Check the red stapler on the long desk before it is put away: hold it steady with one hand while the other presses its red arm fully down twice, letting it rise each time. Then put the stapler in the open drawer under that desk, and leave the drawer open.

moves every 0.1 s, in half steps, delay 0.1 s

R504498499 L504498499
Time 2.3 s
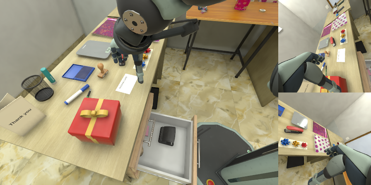C552 R549548397500600500450500586081t513490603i518589604m503590605r489590602e628489370 L493558313500600500551500414081t513510603i518411604m503410605r489410602e552478313

R504500497500498502500t500503501i500497501m500496500r500496500 L501498508502498500500t500497501i500503501m500504500r500504500
R505502495503496504500t500507501i500493501m500493500r500493500 L496500523504494499500t500493501i500507501m500507500r500507500
R505506495505494507500t500510501i500490501m500490500r500490500 L492502546506488499500t500490501i500510501m500510500r500510500
R506508491506490509500t500511500i500490500m500489500r500490500 L486504570508482499500t500495500i500505500m500505500r500505500
R508510488506486511500t500511500i500490500m500489500r500490500 L483506586510478498500t500496500i500504500m500505500r500505500
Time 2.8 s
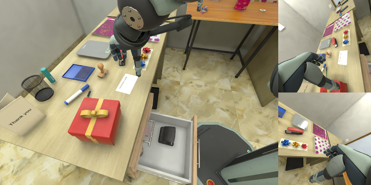C552 R549549397497600502447497585073t513497605i518581606m503583605r490583602e630489371 L491558318501600502555501416073t513503605i518419606m503417605r490417602e553479315

R510510486509484515500t500511500i500490500m500489500r500489500 L482506593510478498500t500495501m500502500
R509512482509482517500t500511500i500489500m500489500r500489500 L481506597512476500500t500485501i500508501m500505500
R509514480509480517500t500505500i500499500m500499500r500495500 L479506597514474499500t500499500i500499500m500501500e515530558
R509514482511482516500t501517497i500492499m500496499r500495500 L479506595514474498500t500494500i500503500m500503500
R509514482511482516500t500501500i500498500m500497500r500498500 L479508597512476498500t500507499i500497499m500499500
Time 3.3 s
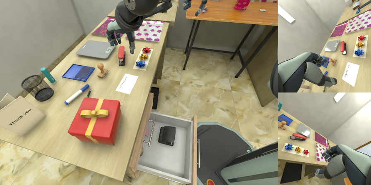C552 R550553393484598508436483575043t513512605i518567606m503567605r490567602e638487377 L486560344501599513571508430056t513492605i518425606m503423605r490422602e557485329

R509514482509482517500t500501500i500496500m500495500r500497500 L481506597512476498500t500505499
R509516484509482517500t500509499i500493499m500496500 L481506597514476499500
R509516484511482516500t500499500i500499500m500499500 L481506597514474499500
R509514482511480516500 L481506597512474498500
R509514482509480517500 L481506595512476498500
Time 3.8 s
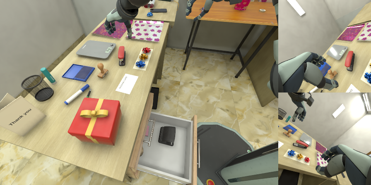C552 R551557388465593514428464559030t513520604i518561605m503563605r490564602e643487382 L479563374499597525587513452064t513499604i518422605m503423605r490422602e562493341

R509514484509482517500 L481506595512476500500e496528523
R509516484509482517500 L479506597514474499500e486522515
R509516482511482516500 L479508595514472498500e479528516
R507516484511482516500 L481512587514470498500
R507516484509480517500 L485516574516468497500
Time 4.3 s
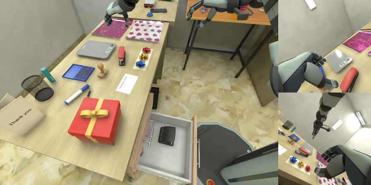C552 R553561384449585515426448542035t513516604i518563605m503563605r490564602e646491388 L473565401494593535596515476064t513499604i518422605m503423605r490422602e560500347

R509516484509480517500 L487528572514472499500
R509516484509482517500 L485542576512478500500
R507516482509484515500 L485558572510482498500
R506512487508486513500e513550540 L486564559510482498500
R504508489508488509500e510546535 L491558542510482498500
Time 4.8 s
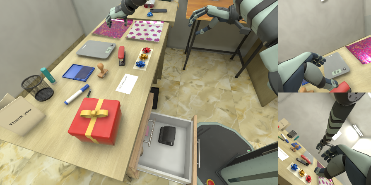C552 R554565381436576513428436526035t513516604i518563605m503563605r490564602e650500399 L468574419488590543599515497064t513499604i518422605m503423605r490422602e553516354

R504504491505492507500e504536524 L497542527506486501500
R503500493503494506500e501522514 L500522512504494501500
L502510502
R502498498
hold
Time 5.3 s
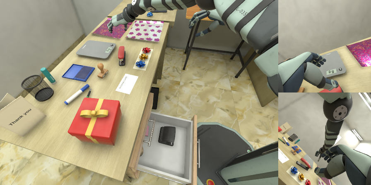C552 R554566379431572512431430518035t513516604i518563605m503563605r490564602e652508405 L467584427484587546599514508064t513499604i518422605m503423605r490422602e549528356

L502498498
hold
hold
R502496498 L503496495
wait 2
R502500498
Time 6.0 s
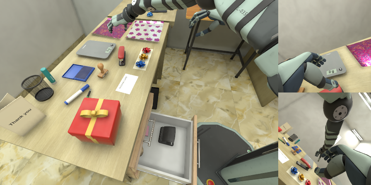C552 R554566379431572511431430518035t513516604i518563605m503563605r490564602e652507405 L467584426484587546599514508064t513499604i518422605m503423605r490422602e550528356

hold
hold
R502508498e500512500 L504508497e498518500
R502524498e500528500 L504524497e498534500
R502540500e498544502 L502540498e496548501
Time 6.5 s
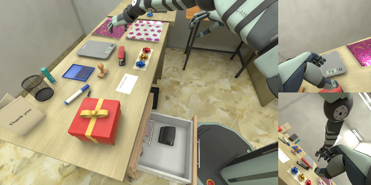C552 R554568379431572511430430518035t513516604i518563605m503563605r490564602e652508405 L467586426484587546599514508064t513499604i518422605m503423605r490422602e550529356

R502550500e495554505 L500550498e494554501
R502548500e495552505 L502548498e494552499
R502540498e498544502 L502538498e496546499
R502536498e500540500 L501532496e496544499
R502536498e500540500 L504534497e496546499
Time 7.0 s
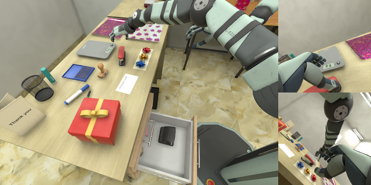C552 R554580379431572511431431518035t513516604i518563605m503563605r490564602e651520405 L467598426484587546599514508064t513499604i518422605m503423605r490422602e549540356

R502532500e502536498 L504532497e496544499
R502522500e505526495 L502522498e498536498
hold
hold
L504496497
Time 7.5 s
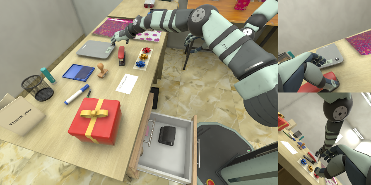C552 R554586379431572511431430518035t513516604i518563605m503563605r490564602e652528404 L467604426484587546599514508064t513499604i518422605m503423605r490422602e550548356

hold
hold
L502514498500498500500t500496500i500504500m500503500r500503500
L499530496t500494500i500506500m500505500r500505500
L499544496500498500500t500494500i500506500m500505500r500505500
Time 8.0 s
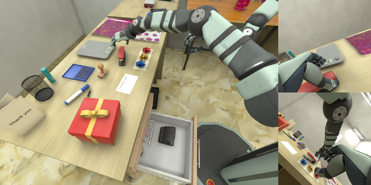C552 R554586379431572511431430518035t513516604i518563605m503563605r490564602e652527404 L467606426484588546599514508060t513497604i518424605m503424605r490424602e550549356

L500548498t500494500i500506500m500505500r500505500
L502546498500498500500t500495500i500506500m500505500r500505500
L500534498t500495500i500505500m500505500r500505500
L502520498t500495500i500505500m500505500r500505500
Lt500496500i500505500m500505500r500505500
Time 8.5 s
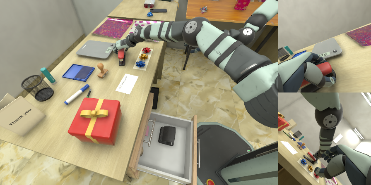C552 R554586379431572511430431518035t513516604i518563605m503563605r490564602e652527404 L466617426483588545599514509045t513489604i518433605m504431605r490431602e548557357

Lt500496500i500505500m500505500r500505500
Lt500501500i500505500m500505500r500505500
Lt500502500i500505500m500505500r500505500
Li500504500m500505500r500505500
Li500505500m500505500r500505500
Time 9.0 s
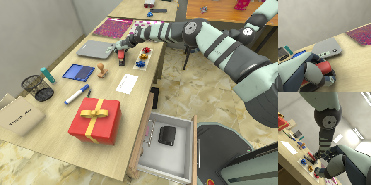C552 R554586379431572511431430518035t513516604i518563605m503563605r490564602e652527404 L466618426483588545599514509035t513488604i518441605m504439605r490439602e548558357

Li500504500m500505500r500505500
Li500505500m500505500r500505500
Li500505500m500505500r500500499
L504498497i500505500m500500499r500499500
Lt500491499i500503499m500502499r500501500
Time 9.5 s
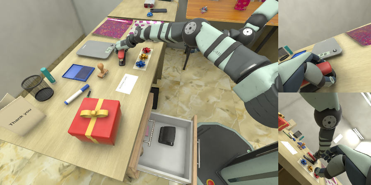C552 R554586379431572511430431518035t513516604i518563605m503563605r490564602e652527404 L466618426483588545599514509030t513489604i518447605m504446606r490444602e548558357

Lt501476495i500511495m500506497r500502499
Lt503464488i499519491m500510496r500505498
Lt502471491i499516494m500509497r500504499
L504498497t500491499i500505499m500503499r500501500
L504496497t500502500i501499500m501500500r500499501
L506494499t500503500i500499500m500499500r500499500
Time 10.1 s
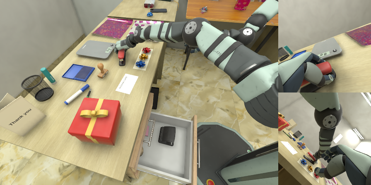C552 R554586379431572511430431518035t513516604i518563605m503563605r490564602e652527404 L466618426484588545599514509024t513484604i518448605m503446605r489444602e548557357

L508492499t500503500i500499500r500498500
Lt500502500i500499500m500498500
L504494497t500504500i500497500m500497500r500496500
Lt500504500i500496500m500496500r500496500
L502496498t499494500i500505500m500504500r500505500
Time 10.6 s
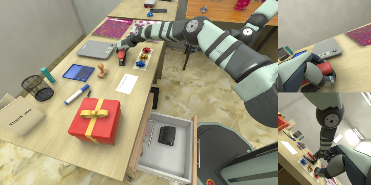C552 R554586379431572511431430518035t513516604i518563605m503563605r490564602e652527404 L467617426483588545599514509031t513488604i518445606m504444605r489441602e549556357

Li500506500m500505500r500505500
Lt500493500i500506500r500505500
Lt500499500i500501499m500503500r500506500
Lt501485497i499510496m500504498r500508500
Lt503470491i499518493m500507496r500507500
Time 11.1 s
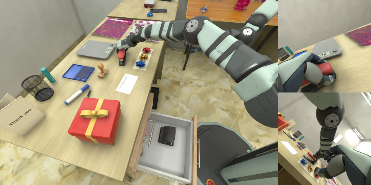C552 R554586379431572511430430518035t513516604i518563605m503563605r490564602e652527404 L467617426483588545599514509026t512485604i518447606m504446606r489445602e549556357

Lt504460484i499523490m500510495
Li499521491r501508497
Lt505460483i499523490m501511496r501509496
Lt505461483
L502500498502498500500
Lr501508497
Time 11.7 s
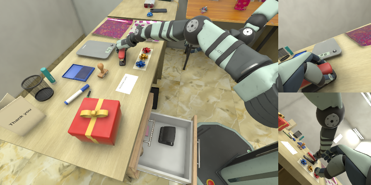C552 R554586379431572511430430518035t513516604i518563605m503563605r490564602e652527405 L467617426483588545599514509022t513483604i517448606m504448605r489447603e549556357

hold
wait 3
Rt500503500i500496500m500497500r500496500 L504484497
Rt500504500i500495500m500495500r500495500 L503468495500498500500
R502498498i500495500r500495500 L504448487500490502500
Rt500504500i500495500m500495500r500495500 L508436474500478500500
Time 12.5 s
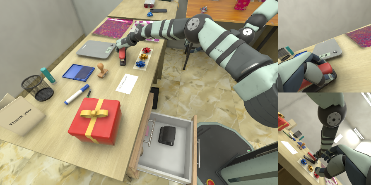C552 R554586379431572511430431518030t513518604i518560605m503561605r490561602e652527405 L467614426483588545599514510022t514483604i517448606m504448605r489448603e549554357

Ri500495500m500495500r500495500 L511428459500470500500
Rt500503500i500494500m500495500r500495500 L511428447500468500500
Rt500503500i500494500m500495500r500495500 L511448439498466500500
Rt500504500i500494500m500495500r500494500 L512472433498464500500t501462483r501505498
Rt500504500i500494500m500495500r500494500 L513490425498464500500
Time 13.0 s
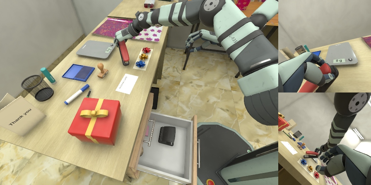C552 R554586379431572511431430518018t513522604i518552606m503553605r490553602e652527404 L469598415472587540592514535022t514482604i518448606m504448606r489451602e558540357

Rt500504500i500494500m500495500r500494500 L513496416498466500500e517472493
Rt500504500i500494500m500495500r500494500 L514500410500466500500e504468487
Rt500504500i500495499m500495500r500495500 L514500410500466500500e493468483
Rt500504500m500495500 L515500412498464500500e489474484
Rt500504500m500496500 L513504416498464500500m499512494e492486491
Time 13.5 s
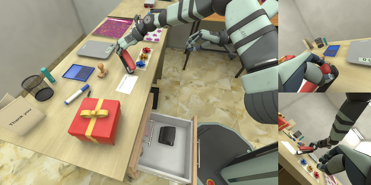C552 R554586379431572511430430518005t513528604i518544606m503546605r490545603e652527404 L471597395461587530578514561022t513482604i518448606m504447606r489450602e562531354

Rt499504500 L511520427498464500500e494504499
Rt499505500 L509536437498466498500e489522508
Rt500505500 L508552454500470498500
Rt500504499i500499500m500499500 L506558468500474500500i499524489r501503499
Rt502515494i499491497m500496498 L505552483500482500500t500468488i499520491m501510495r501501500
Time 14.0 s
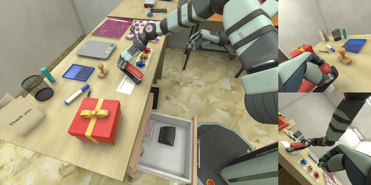C552 R554586379431572511430431518000t512533605i518542605m503542605r490543602e652527404 L473605374454587515553514584022t513482604i518448606m502448605r489451601e559532354

Rt501508497i499494498m500498499 L503540491500490500500t499472491i499518493m501508497r500500501
Rt501503499i500496499m500499499 L504532497t500468488i500520491m501510496
Ri500497499 L504526497t499474493i501517494m501508497
L502514498t500491498i499506498m500503499r501500500
Rt501503499i500498499 L502506498t500500499i499500500m499500500r500499500
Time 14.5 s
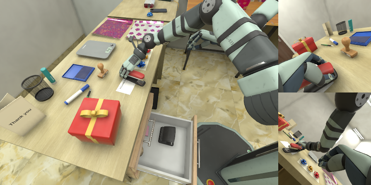C552 R554586379431572511430431518000t512535604i518541605m503541605r490543602e652527404 L474615372453588510545514588022t513483604i518448606m503447605r489451601e556539356

Lt500501500i499499500m499499500
Lr500498500
Li499499500m500499500r500497500
Lt500502500i499497500m500497500r500495501
Lt499504500i499492499m501492500r500492501
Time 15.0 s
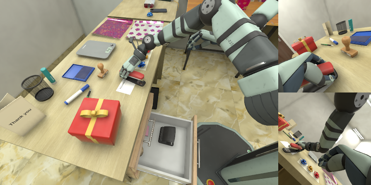C552 R554586379431572511431430518000t512535604i518542605m503541605r490543602e652527404 L474616371453588510545514588027t513485605i516445606m502446605r490451600e556540356

Lt499505500i501490499m501490500r500484502
Lt499506500i501489499m501490500r500477502
Li501491500m500492500r500479501
Rt501504499i499497499 L500498500t500502500i501495500m500495500r500490500
Lt500499500r500499500
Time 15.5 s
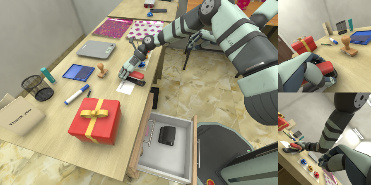C552 R554586379431572511430431518000t512535604i519542605m503541605r490543602e652527404 L474617371453588510545514588046t512492605i517432605m503433606r490429602e556540356

Lt500499500r500503500
R500500498
R489502494 Lr500502500
R476506490t500503499
R452512480 L500498498499500494500
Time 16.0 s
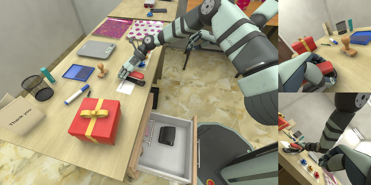C552 R554586379431572511431430518000t512535604i518543606m503541605r490543602e651528404 L474617372453588510545514588048t512491605i517430605m503431605r490429602e556540356

R428518472 L500498498498500488500
R413524467 L498498498494500479500
R406526464e416546475 L496500499493500471500
R404526463e419554470 L496500499492500467500
R404526463e424552463 L498500500492500469500
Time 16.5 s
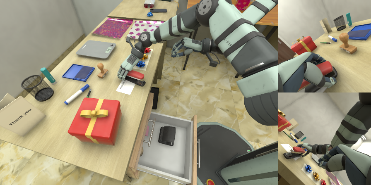C552 R534592372431572511430431519000t512535604i518542605m503541605r490542602e632534399 L474617372466594507547510588048t512491605i517430605m503431605r490430602e553540355

R404524463e425554455 L500498500493500475500
R406522464e430552448 L500498498497500484500
R410524465e440564452 L502498500499500492500
R419522468e450578458
R439516477e466574470
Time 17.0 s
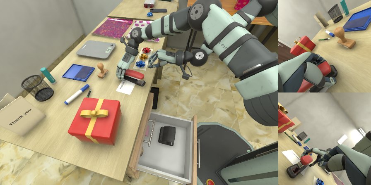C552 R509599363432572511430431519000t512535604i518542605m503541605r490542602e613549387 L473618372485599502548505587048t512491605i517430605m503431605r490430602e548542354

R459510485e480560479
R481504493e488536488
hold
L504498497
hold
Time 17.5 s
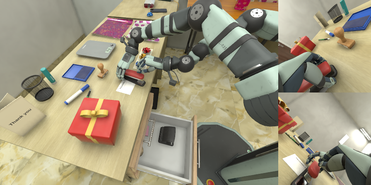C552 R497602359431572511430431519000t512535604i518542605m503541605r490542602e608561382 L473618372485599502548505587048t512491605i517430605m503431605r490430602e548542354

hold
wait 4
L500498500500504500500t500497500i500503500m500504500r500503500
L498496502t500495500i500505500m500505500r500505500
L498496502500504500500t500495500i500505500m500505500r500505500
Lt500496500i500505500m500505500r500505500
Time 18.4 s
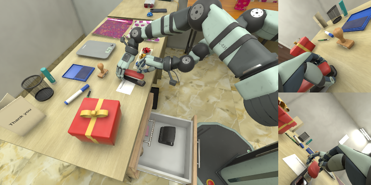C552 R497602359431572511431430519000t512535604i518542605m503541605r490542602e608561382 L473617372486599502550505586041t512488605i517434605m503434606r490434602e548542354

R504498499 Lt500496500i500505500m500506500r500505500
Lt500496500i500505500m500506500r500505500
Lt500496500i500505500m500506500r500504500
Lt500495500i500505500m500506500r500504500
Lt500495500i500505500m500506500r500504500
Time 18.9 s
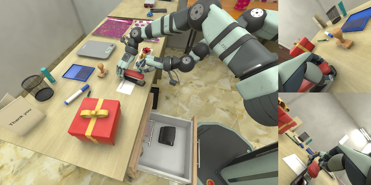C552 R497602359431572511431430519000t512535604i518542605m503541605r490542602e608561382 L473617372486599502551505586029t513483605i517441605m503442606r490440602e548542354

Lt500501500i500505500m500501500r500504500
R502498500t501504499 Li500506500r500504500
Lt501483496i500507498m501506498r500506500
Rt501503499 Lt503468489i500514494m501510496r500506500
L504498499t505459481i499520491m501513494r500505498
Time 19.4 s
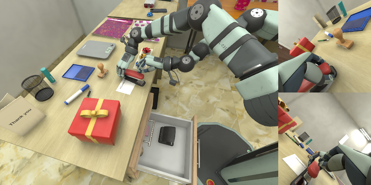C552 R497602359431572511431430519000t512535604i518542605m503541605r490542602e608561382 L473617372486599502551505586024t513482605i518446606m503445606r490447602e548542354

Lr500506498
Lt504461482r501506498
Lt504462482i501521491m500513495
hold
hold
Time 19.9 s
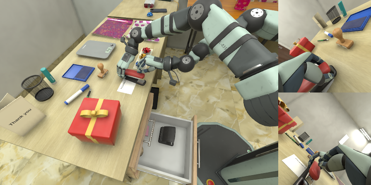C552 R497602359431572511431430519000t512535604i518542605m503541605r490542602e608561382 L473617372486599502551505586022t514480604i514446605m503446605r489448602e548542354

hold
hold
L504496499
Lt501462482i503522491m501512495
hold
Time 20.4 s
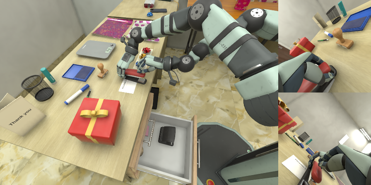C552 R497602359431572511431431519000t512535604i518542605m503541605r490542602e608561382 L473617372486599502551505586021t515480604i513445605m503447605r490448602e548542354

hold
R505500505
R506504513 Lt499462482
R507504515
R506508513
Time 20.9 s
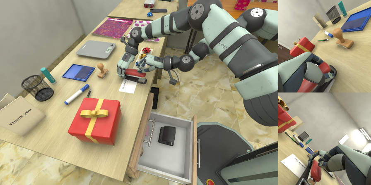C552 R497603361431572511431430519000t512535604i518542605m503541605r490542602e608561383 L473617372486599502551505586021t514480604i513445605m503447605r490448602e548542354

R503518508
R503528504e498528498 Le498506502
R502530500i500497499e502536500
R502528500t501508497i499494498m500498499e497532496
R502526500t503521489i498486493m501494496e497524494 Lt498462482i503523490r500506498
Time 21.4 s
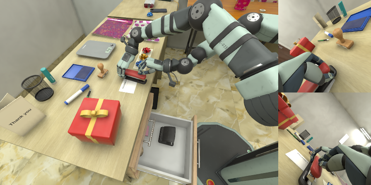C552 R498608362431571511431430519000t513536604i518543606m503541605r490542602e609565384 L473617372485599502551506586021t514480604i513445605m503446605r490448602e548542354

R502522500t505531480i497478488m501490494
R500520502502500498500t505527482m501488494r500496500 Li501522491
Rt504521488i498484492m500489496 Li496518493m500511496
Rt504516492i498487494m500490497 L500500498i494507497m501514493r501506498
Rt503511495i498490496m499491498 Li493504498m501516493
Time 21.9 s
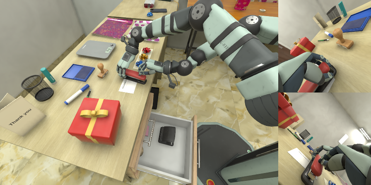C552 R498610363430571511432429519000t512541602i518541605m505543605r489539603e609567383 L473617373485599502551506586017t513477604i523452604m502444606r488448602e548543354

R500514498t502507498i499492497m499493498 Lt499467484i494511496r503509497
R500496502t503501500i501495498m501495499 Li495515494m502519492
R500478502t504501500
R500464500
R504464499t502501500i499498499m500499499r500504500
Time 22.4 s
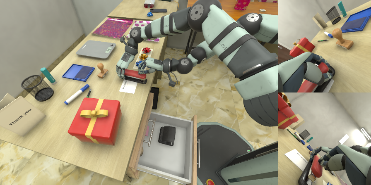C552 R497607362431572511431430519000t511539603i518541605m503541606r490539602e609566384 L473617372486599502551506586017t510476604i520451604m502443606r489445603e548543354

R506476499m500500499
R504492499t502503499i499498499r500503500 Lt503469486i497510496m501517493r502511495
R502510500t503507498i500496499m500498499 Lt503468485
R500524500t503508497i500495498m500497498 Lt504466484i498512495m502518493
R502528500t503509497i499494498 Lr501510496
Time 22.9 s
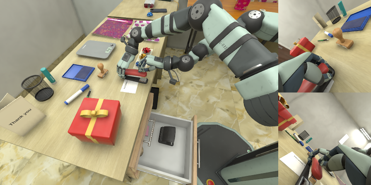C552 R498604362431572511430431519000t511538603i518541605m503542606r490542602e609564384 L473617372486599502551505586017t509477604i518451604m502444606r490446602e548542354

R502526500t502500500i499497499m501499499 Lt505466484m502517493r501509496
R502524500t502502499i499495498m501495499r500496500 Lt503472489i498507497m501515494r501508497
R502520500 Lt503474490i498506498
R502514500 Lt504471488i498508497m501516494
Lt505467485i498511496m501517493r501509496
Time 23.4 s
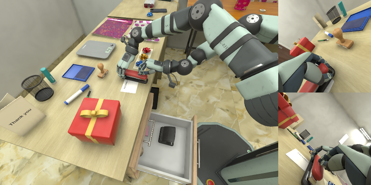C552 R498609362431571511431430519000t511539603i518542605m503542606r489540603e608566383 L473617372486599502551506586018t510477604i519451604m503443606r490446602e548542354

Lt505466484i498512495
hold
R500512500 Lt506466484m502518492
R500500500
R502482502e506500509
R515456503e514482524
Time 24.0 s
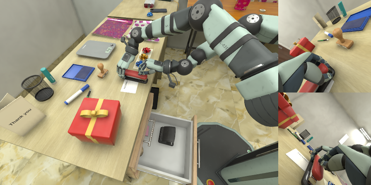C552 R498609362431571512431430519000t511539603i518541605m503542606r490538602e608566383 L473617372486599502551506586017t510477604i519451604m501444606r490446602e548543354

R536440508
R562444517t502504499i499496498m500499498r500504500
R584460525t502505499i499495498 Lt502475491i499507498m503512496r500504498
R594470528t502506498m501498498e566468563 Lt500491498i499502499m501504499r500501500
R596476527t503507498i499494498m501497498e570476559 L502498498502498502500t499500500i500500499m499500500r500499500
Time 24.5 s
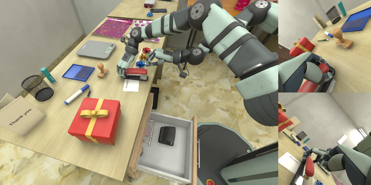C552 R509597366431572512431430518000t511539603i518542605m503541606r490541602e618557394 L473617372486599502551505586017t513477604i519451604m501445605r490448601e548542354

R596476527t503508497i499493497 L504498497502492500500t499500500i500500499m499500500
R594476528t503508497i499492497m500496498 L506498497500486500500t500500499i500499500m500499500r500499500
R594478528t502504498i499494498m500497498 L505500495498480500500t500500499r500499500
R594478528t501498500i499498499m500499499e584480536 L507498495500474500500t501502499i500497500m500497499r501497500
R590478524t501496501i499500500 L507498495500476500500t501506500i500491501m501494499r501493500
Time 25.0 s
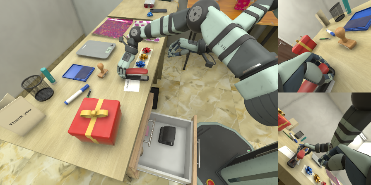C552 R535591374431572512431430518000t511540603i519542605m503542606r490542602e638548408 L473617372485599501543505590021t512480604i519449604m500443606r490446601e547545354

R581480522t501499500i500499500 L505498495500484500500t500500501i498496502m503503500r500498501
R562484517 L503498495500492500500t500496501i498501501r499498501
R541490511m500499500 Lm502505500r499499500
R519496505 Lt500494500i500505500m501500500
Lt500499500i500505500r500499500
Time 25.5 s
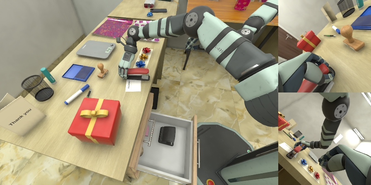C552 R553586379431572512431430518000t511538603i519542606m503542605r490542602e657544413 L474617371485599499530505595023t513480605i518446605m503443606r489441602e546548354

Li500506500
Lt500497499i500502499m500501499
Ri500499500 Lt501482495i499508497m500505498r500502500
Lt503469488i499515494m500509497r500504499
Rt500499499 Lt504467485i499517492m500511496r500505499
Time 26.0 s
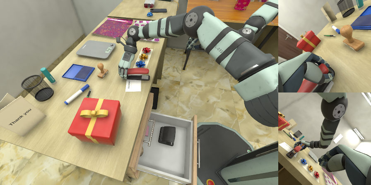C552 R554586379431572512430430518000t511538603i519542606m503542606r490542602e658544413 L474617371486599499531505595020t513478604i518449605m504442605r489441602e546548354

Lt503475490i499511495
Lt503474489m501513495
Lt504471487i499508497m501515495r501504499
Lt504468484i499511496m501516494r501505499
Lt505467483i499512495m502517494
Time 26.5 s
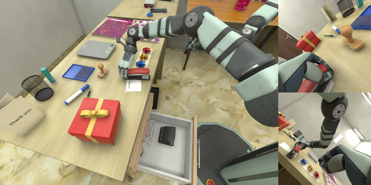C552 R554586379431572512430430518000t511537602i519541605m503541606r490542602e657544413 L474617371486599499531505595014t512474604i517455603m502441605r489443602e546548354

Lt505466482i500513494m502518493
R502500498
hold
Lt503468483i497504498m502519492r500506498
hold
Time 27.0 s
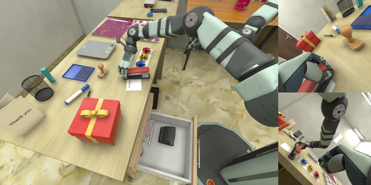C552 R554587379431572512430430518000t511537602i519541605m503541606r490542602e657544413 L474617371486599499531505595009t515472603i521460601m502440605r490444602e546548354

hold
Lt501483494i500503499m501511497r501503499
Lt501500500i502502499m500501500r501500500
Lt501501500i502501499m501500500r501500500
Li501500500m501500500r500499500
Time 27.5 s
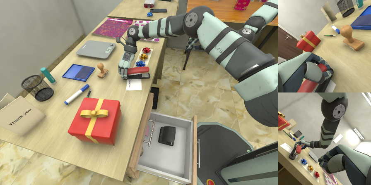C552 R554587379431572512430430518000t511537602i519541605m503541606r490542602e657544413 L474617371486599499531505595012t514473604i519458602m501439606r489443602e546548354

Lt500500499i500499500m500499500r500499500
Lt500501500i500498501r500498500
Lt500505500i501493501m500496500r500495500
Lt499510500i502483502m501492499r500492500
Lt499512501i499477502m501490499r500490500
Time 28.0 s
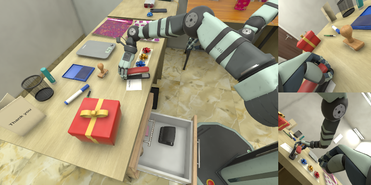C552 R554587379431572512430430518000t511537602i519541605m503541606r490542602e657544413 L474617371486599499531505595020t514477604i521453603m502435606r489439602e546548354

Lt499512501i499481502m501490500r500489500
Lt499511501i498486501m501490500r500489500
Lt499510500i497490500m501492500r500490500
Lm500496500r500495500
Lm500499500r500499500
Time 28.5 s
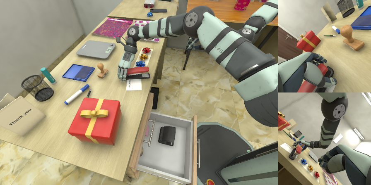C552 R554587379431572512430430518000t511537602i519541605m503541606r490542602e657544413 L474617371485599499531505595056t513493605i519428605m503421605r489424602e546548354

Lm500501500r500502500
Ri501500500 Li500499500m500502500
Lm500503500
Lm500503500
Ri500501500
Rm500499499
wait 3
L502500498
hold
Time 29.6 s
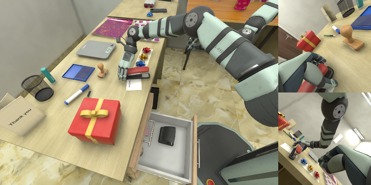C552 R554587379431572512430430518000t511537602i519540605m503541605r490542602e657544413 L474617371485599499531505595060t512497604i518425605m503424605r489424602e546548354

hold
L502498498
Rt499500500
hold
L508494497500494500500
L516490497500488500500
L528486497500480502500
L536480496500474502500
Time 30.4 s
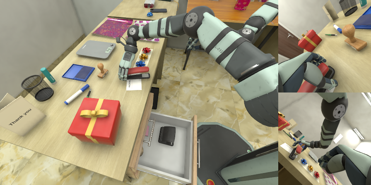C552 R554587379431572512430430518000t511536602i519540605m503541605r490542602e657544413 L475617371486599499526505596060t512497604i518425605m503424605r489424602e546548355

L539478493500470500500
L538480495500472498500
L530484497500478500500
L522488496500484500500
hold
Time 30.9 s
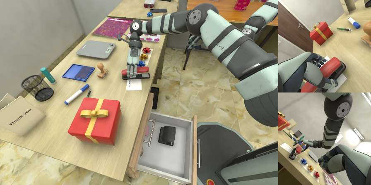C552 R554587379431572512430430518000t511536602i519540605m503541605r490542602e657544413 L484612370486599495503505600060t512497604i518425605m503424605r489424602e548547355

Rt500499500
hold
Lt500498500i500503500m500502500r500502500
Lt500495500i500506500m500505500r500505500
Lt500495500i500506500m500505500
Lt500495500i500506500m500505500r500505500
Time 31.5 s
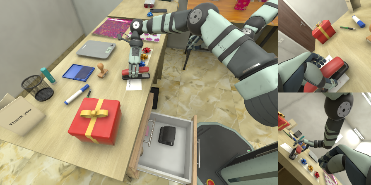C552 R554587379431572512430430518000t511536602i519540605m503541605r490542602e657544413 L485611370486599495499505600056t513495604i518427605m503426605r489426602e549547355

Lt500495500i500506500m500505500r500505500
Lt500495500i500505500m500505500r500505500
Lt500496500i500505500m500505500r500505500
Lt500496500i500505500m500505500r500505500
Lt500496500i500504500m500505500r500505500
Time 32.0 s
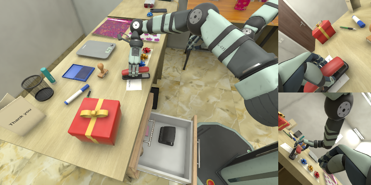C552 R554587379431572512430430518000t511536602i519540605m503541605r490542602e657544413 L485611370486599495499505600040t513488604i518436605m503434605r489434602e549547355

Lt500496500i500504500m500505500r500505500
Lt500501500i500504500m500505500r500505500
Li500499500m500505500r500505500
Lt500499500i500501500m500501500r500505500
Lt501483497i500508498m500503499
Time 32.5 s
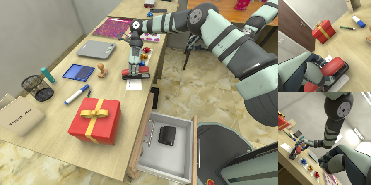C552 R554587379431572512430430518000t511536602i519540605m503541605r490542602e657544413 L485611370486599495499505600034t513486605i518440605m503440606r489441602e549547355

Rt500501500 Lt503468490i499516495m500507497r500504499
Lt504460484i499521493m500510496r501507498
Lt504462485
Lt504462484i500522492m501512495
Lm501512496
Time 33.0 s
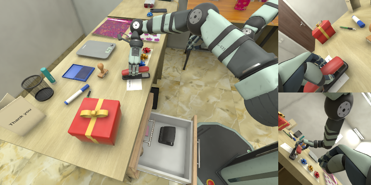C552 R554587379431572512430430518000t511537602i519541605m503541605r490542602e657544413 L485611370486599495500505600029t513483604i517441605m503442605r489443603e549547355

Lt503462484
hold
hold
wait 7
Le496522503
Le495532505
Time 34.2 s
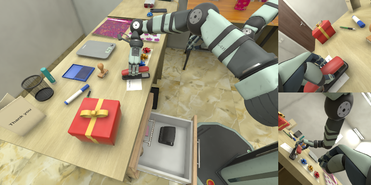C552 R554587379431572512430430518000t511537602i519541605m503541605r490542602e657544413 L485611370486599495499505600029t514483604i518441605m503442605r490443602e549547355

Le495534505
Ri499500500 L501492496
L501476496t501462484r500507498
L505456495
L509432492500504500500
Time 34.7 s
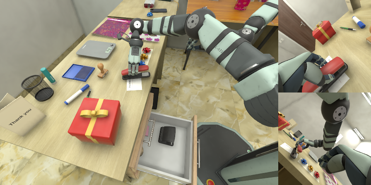C552 R554587379431572512430431518000t511537602i519541605m503541605r490542602e657544413 L485611370486599495499505600029t514483604i518441605m503442605r490445602e548550356

L510412488500506500500
L509398484500508500500
L518398478500510500500t507462484i498522492
L535406469498510500500
L553426458500510500500
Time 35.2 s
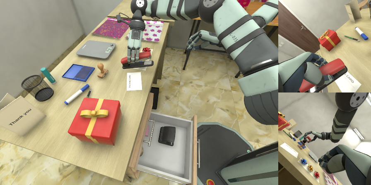C552 R554587379431572512430430518000t511537602i519542605m503541605r490542602e657544413 L488587367486599496505505600028t510482604i518441605m503443605r489446602e556535354

L572458446500510500500
R502498498 L583488440498510500500
L587506440498510500500
L587518440500510500500
L587524442500508500500
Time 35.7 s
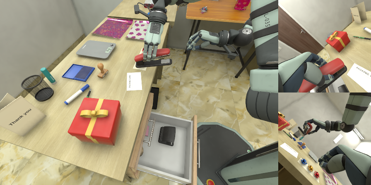C552 R554586379431572512431430518000t511537602i519542605m503541605r490542602e657544413 L504578355485599497514505599028t511483604i516441605m503444605r489447602e567510339

L585530442500508500500
L581540445498508500500
L576552450500510498500
L567564455500510498500
L556574461500510498500
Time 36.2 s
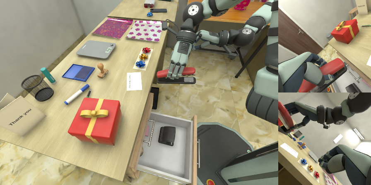C552 R554586379431572512431430518000t511537602i519542605m503541605r490542602e657544413 L528589339485599498524505597028t511483604i516441605m503444605r489447602e564498321

L547586467500510498500
L538594475500508500500
L529596483500508500500
L522598486500508498500
L518598487502508498500
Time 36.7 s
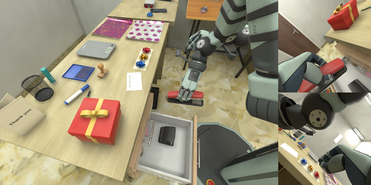C552 R554587379431572512430431518000t511537602i519542605m503541605r490542602e657544413 L539611331484599499531506595028t511483604i516441605m503444605r489447602e555507331

L518600487502508498500
L516600485500510500500
L513598479500510500500
L509596470502512500500e495608552
L504590455502512498500t507462483m500509496
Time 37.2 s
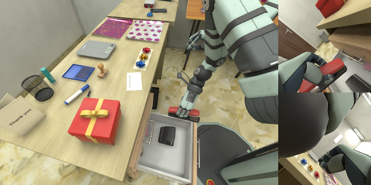C552 R554587379431572512430431518000t511537602i519542605m503541605r490542602e657544413 L544641327485599500540506591028t511483604i516441605m503444605r489447602e553531351

L498582442500512498500
Ri500499500 L491572428500510500500
L485556419500508500500
L480542412500508500500t503463484i501525492
L478530411502508500500
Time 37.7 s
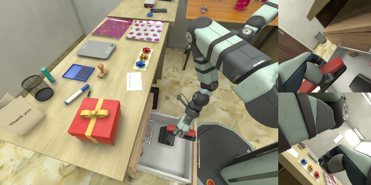C552 R554587379431572512430430518000t511537602i519542605m503541605r490542602e657544413 L542662313485599502549505587027t514482604i516440605m502444605r489448601e550560358

L480518420500506500500
L485508442500504500500
L489502463
L495498485
L501498496
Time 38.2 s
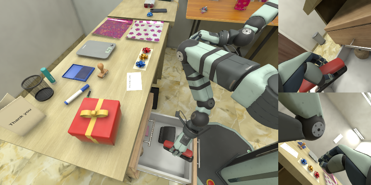C552 R554586379431572512430430518000t511537602i519542605m503541605r490542602e657544413 L536668293485599504554505584027t513482604i519440605m502444605r489447602e545575355

hold
hold
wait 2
L500500502
hold
hold
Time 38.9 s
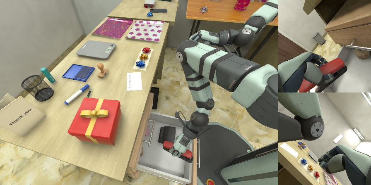C552 R554587379431572512430430518000t511537602i519542605m503541605r490542602e657544413 L536669293485599503554505584027t513482604i519440605m502444605r489447602e545576355

hold
Ri499498500 L496510499
L489528498501500504500
L481550497503500506500
L475568496505498507500
Rt500500499 L475584496506498509500
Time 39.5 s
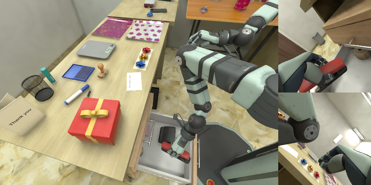C552 R554587379431572512430430518000t511536602i518541605m503541605r490542602e657544413 L534675293483598504554506584027t513482604i519440605m502444605r489447602e545581353

L481592497506498511500
L491596497506498509500
L500596498506498509500
Ri501500500 L502590500503498506500
L504582499
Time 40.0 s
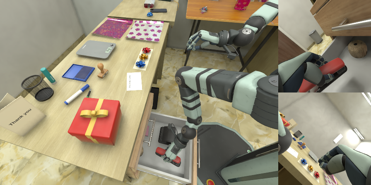C552 R554587379431572512430431518000t510536601i518540605m503541605r490542602e657544413 L529700293475596509552506585027t513482604i519440605m502444605r489447602e548602345

L502566500
L502546500
L502532500
L502522500
L500512500
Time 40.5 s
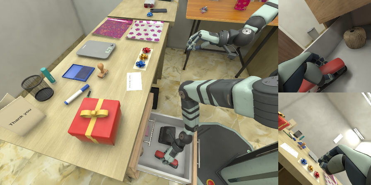C552 R554587379431572512430431518000t511536601i519540605m503541605r490542602e657544413 L529716293474596509552506585027t513482604i519440605m502444605r489447602e552614338

hold
Lt503463484i497525490m502509496
hold
hold
Rt500500501 L502502498
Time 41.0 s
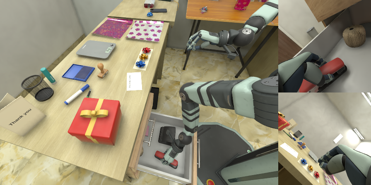C552 R554587379431572512430430518000t511536601i519540605m503541605r490542602e657544413 L529719293474596509552506585027t512482604i516440605m503443605r489447602e553615337

Ri499500500 L502508498
L500510500
L500496500
hold
Lt503472487i503522492m500510497r501505499
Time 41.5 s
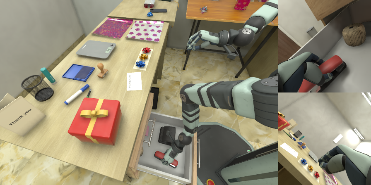C552 R554587379431572512430430518000t511536602i518541605m503541605r490542602e657544413 L529720293474596510552506585021t512478603i514443604m504446604r489448601e553616336

hold
hold
hold
L500496500t501479492i503517495m500506498r500503499
L500494500t500493498i501505499m500502499r500501500
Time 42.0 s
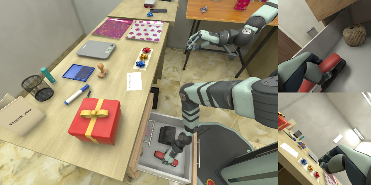C552 R554587379431572512430430518000t511536602i518541605m503541605r490542602e657544413 L529719292474596509552506585014t513474603i513447604m504448604r490450601e553615336

L500494500t500500499i499500500m500499500r500499500
Lt500500499i499500500
Li499500500m500499500r500499500
L500494500t500499500i500499499m500499500r500498500
L500484500t500502500i499497499m500497500r500496500
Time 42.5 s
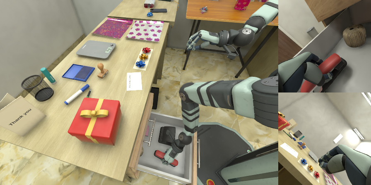C552 R554587379431572512430430518000t511536602i518541605m503541605r490542602e657544413 L529719292474596509552506585018t513477602i513445604m503447604r490448602e553615337

L502468500t500507501i500491500m500491500r500490500
L502448498t500513502i502485501m500488501r500487500
L500432500t500517501i502484501m501487501r500486500
L502422500t500515501i503489501m501489501r500488500
L506420497t500500501i503502500m500499500r500498500
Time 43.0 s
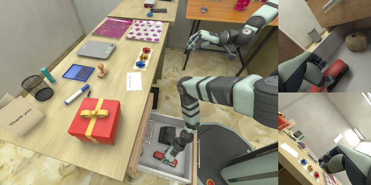C552 R554586379431572512430430518000t511536602i518541605m503541605r490542602e657544413 L529708292474596509552506585045t513490604i514430605m503434605r490434602e549608342

L511414496t500497500i502502500m500499500r500499500
L515412495t500499500i501498500m500497500r500496500e502448532
L519414494t500506499i501492500m500492500r500492500e508450531
L521422494t500510500i500490500m500490500r500490500e507458525
L517442495t500510500i500491500m500490500r500491500
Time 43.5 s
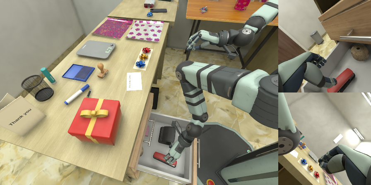C552 R554586379431572512431430518000t511536602i518541605m503541605r490542602e657544413 L532686292474596509551506586056t513495605i517425605m503426605r490426602e547594350

L511462496i500495500
L506480497i500499500m500497500
hold
hold
hold
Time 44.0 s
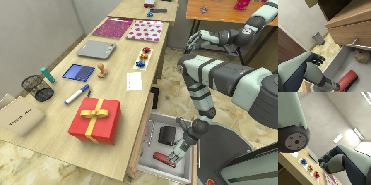C552 R554587379431572512430430518000t511536602i518541605m503541605r490542602e657544413 L535676291474596509551506586075t512505605i517417605m503417605r490417602e548589353

hold
hold
hold
hold
hold
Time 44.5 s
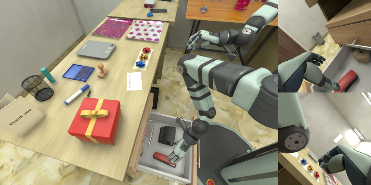C552 R554587379431572512430430518000t511536602i518541605m503541605r490542602e657544413 L535676291474596509551506586075t512505605i517417605m503417605r490417602e548589353

hold
hold
hold
hold
hold
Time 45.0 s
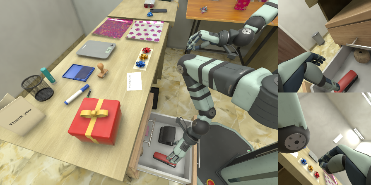C552 R554587379431572512430430518000t511536602i518541605m503541605r490542602e657544413 L535676291474596509551506586075t512505605i517417605m503417605r490417602e548589353

done
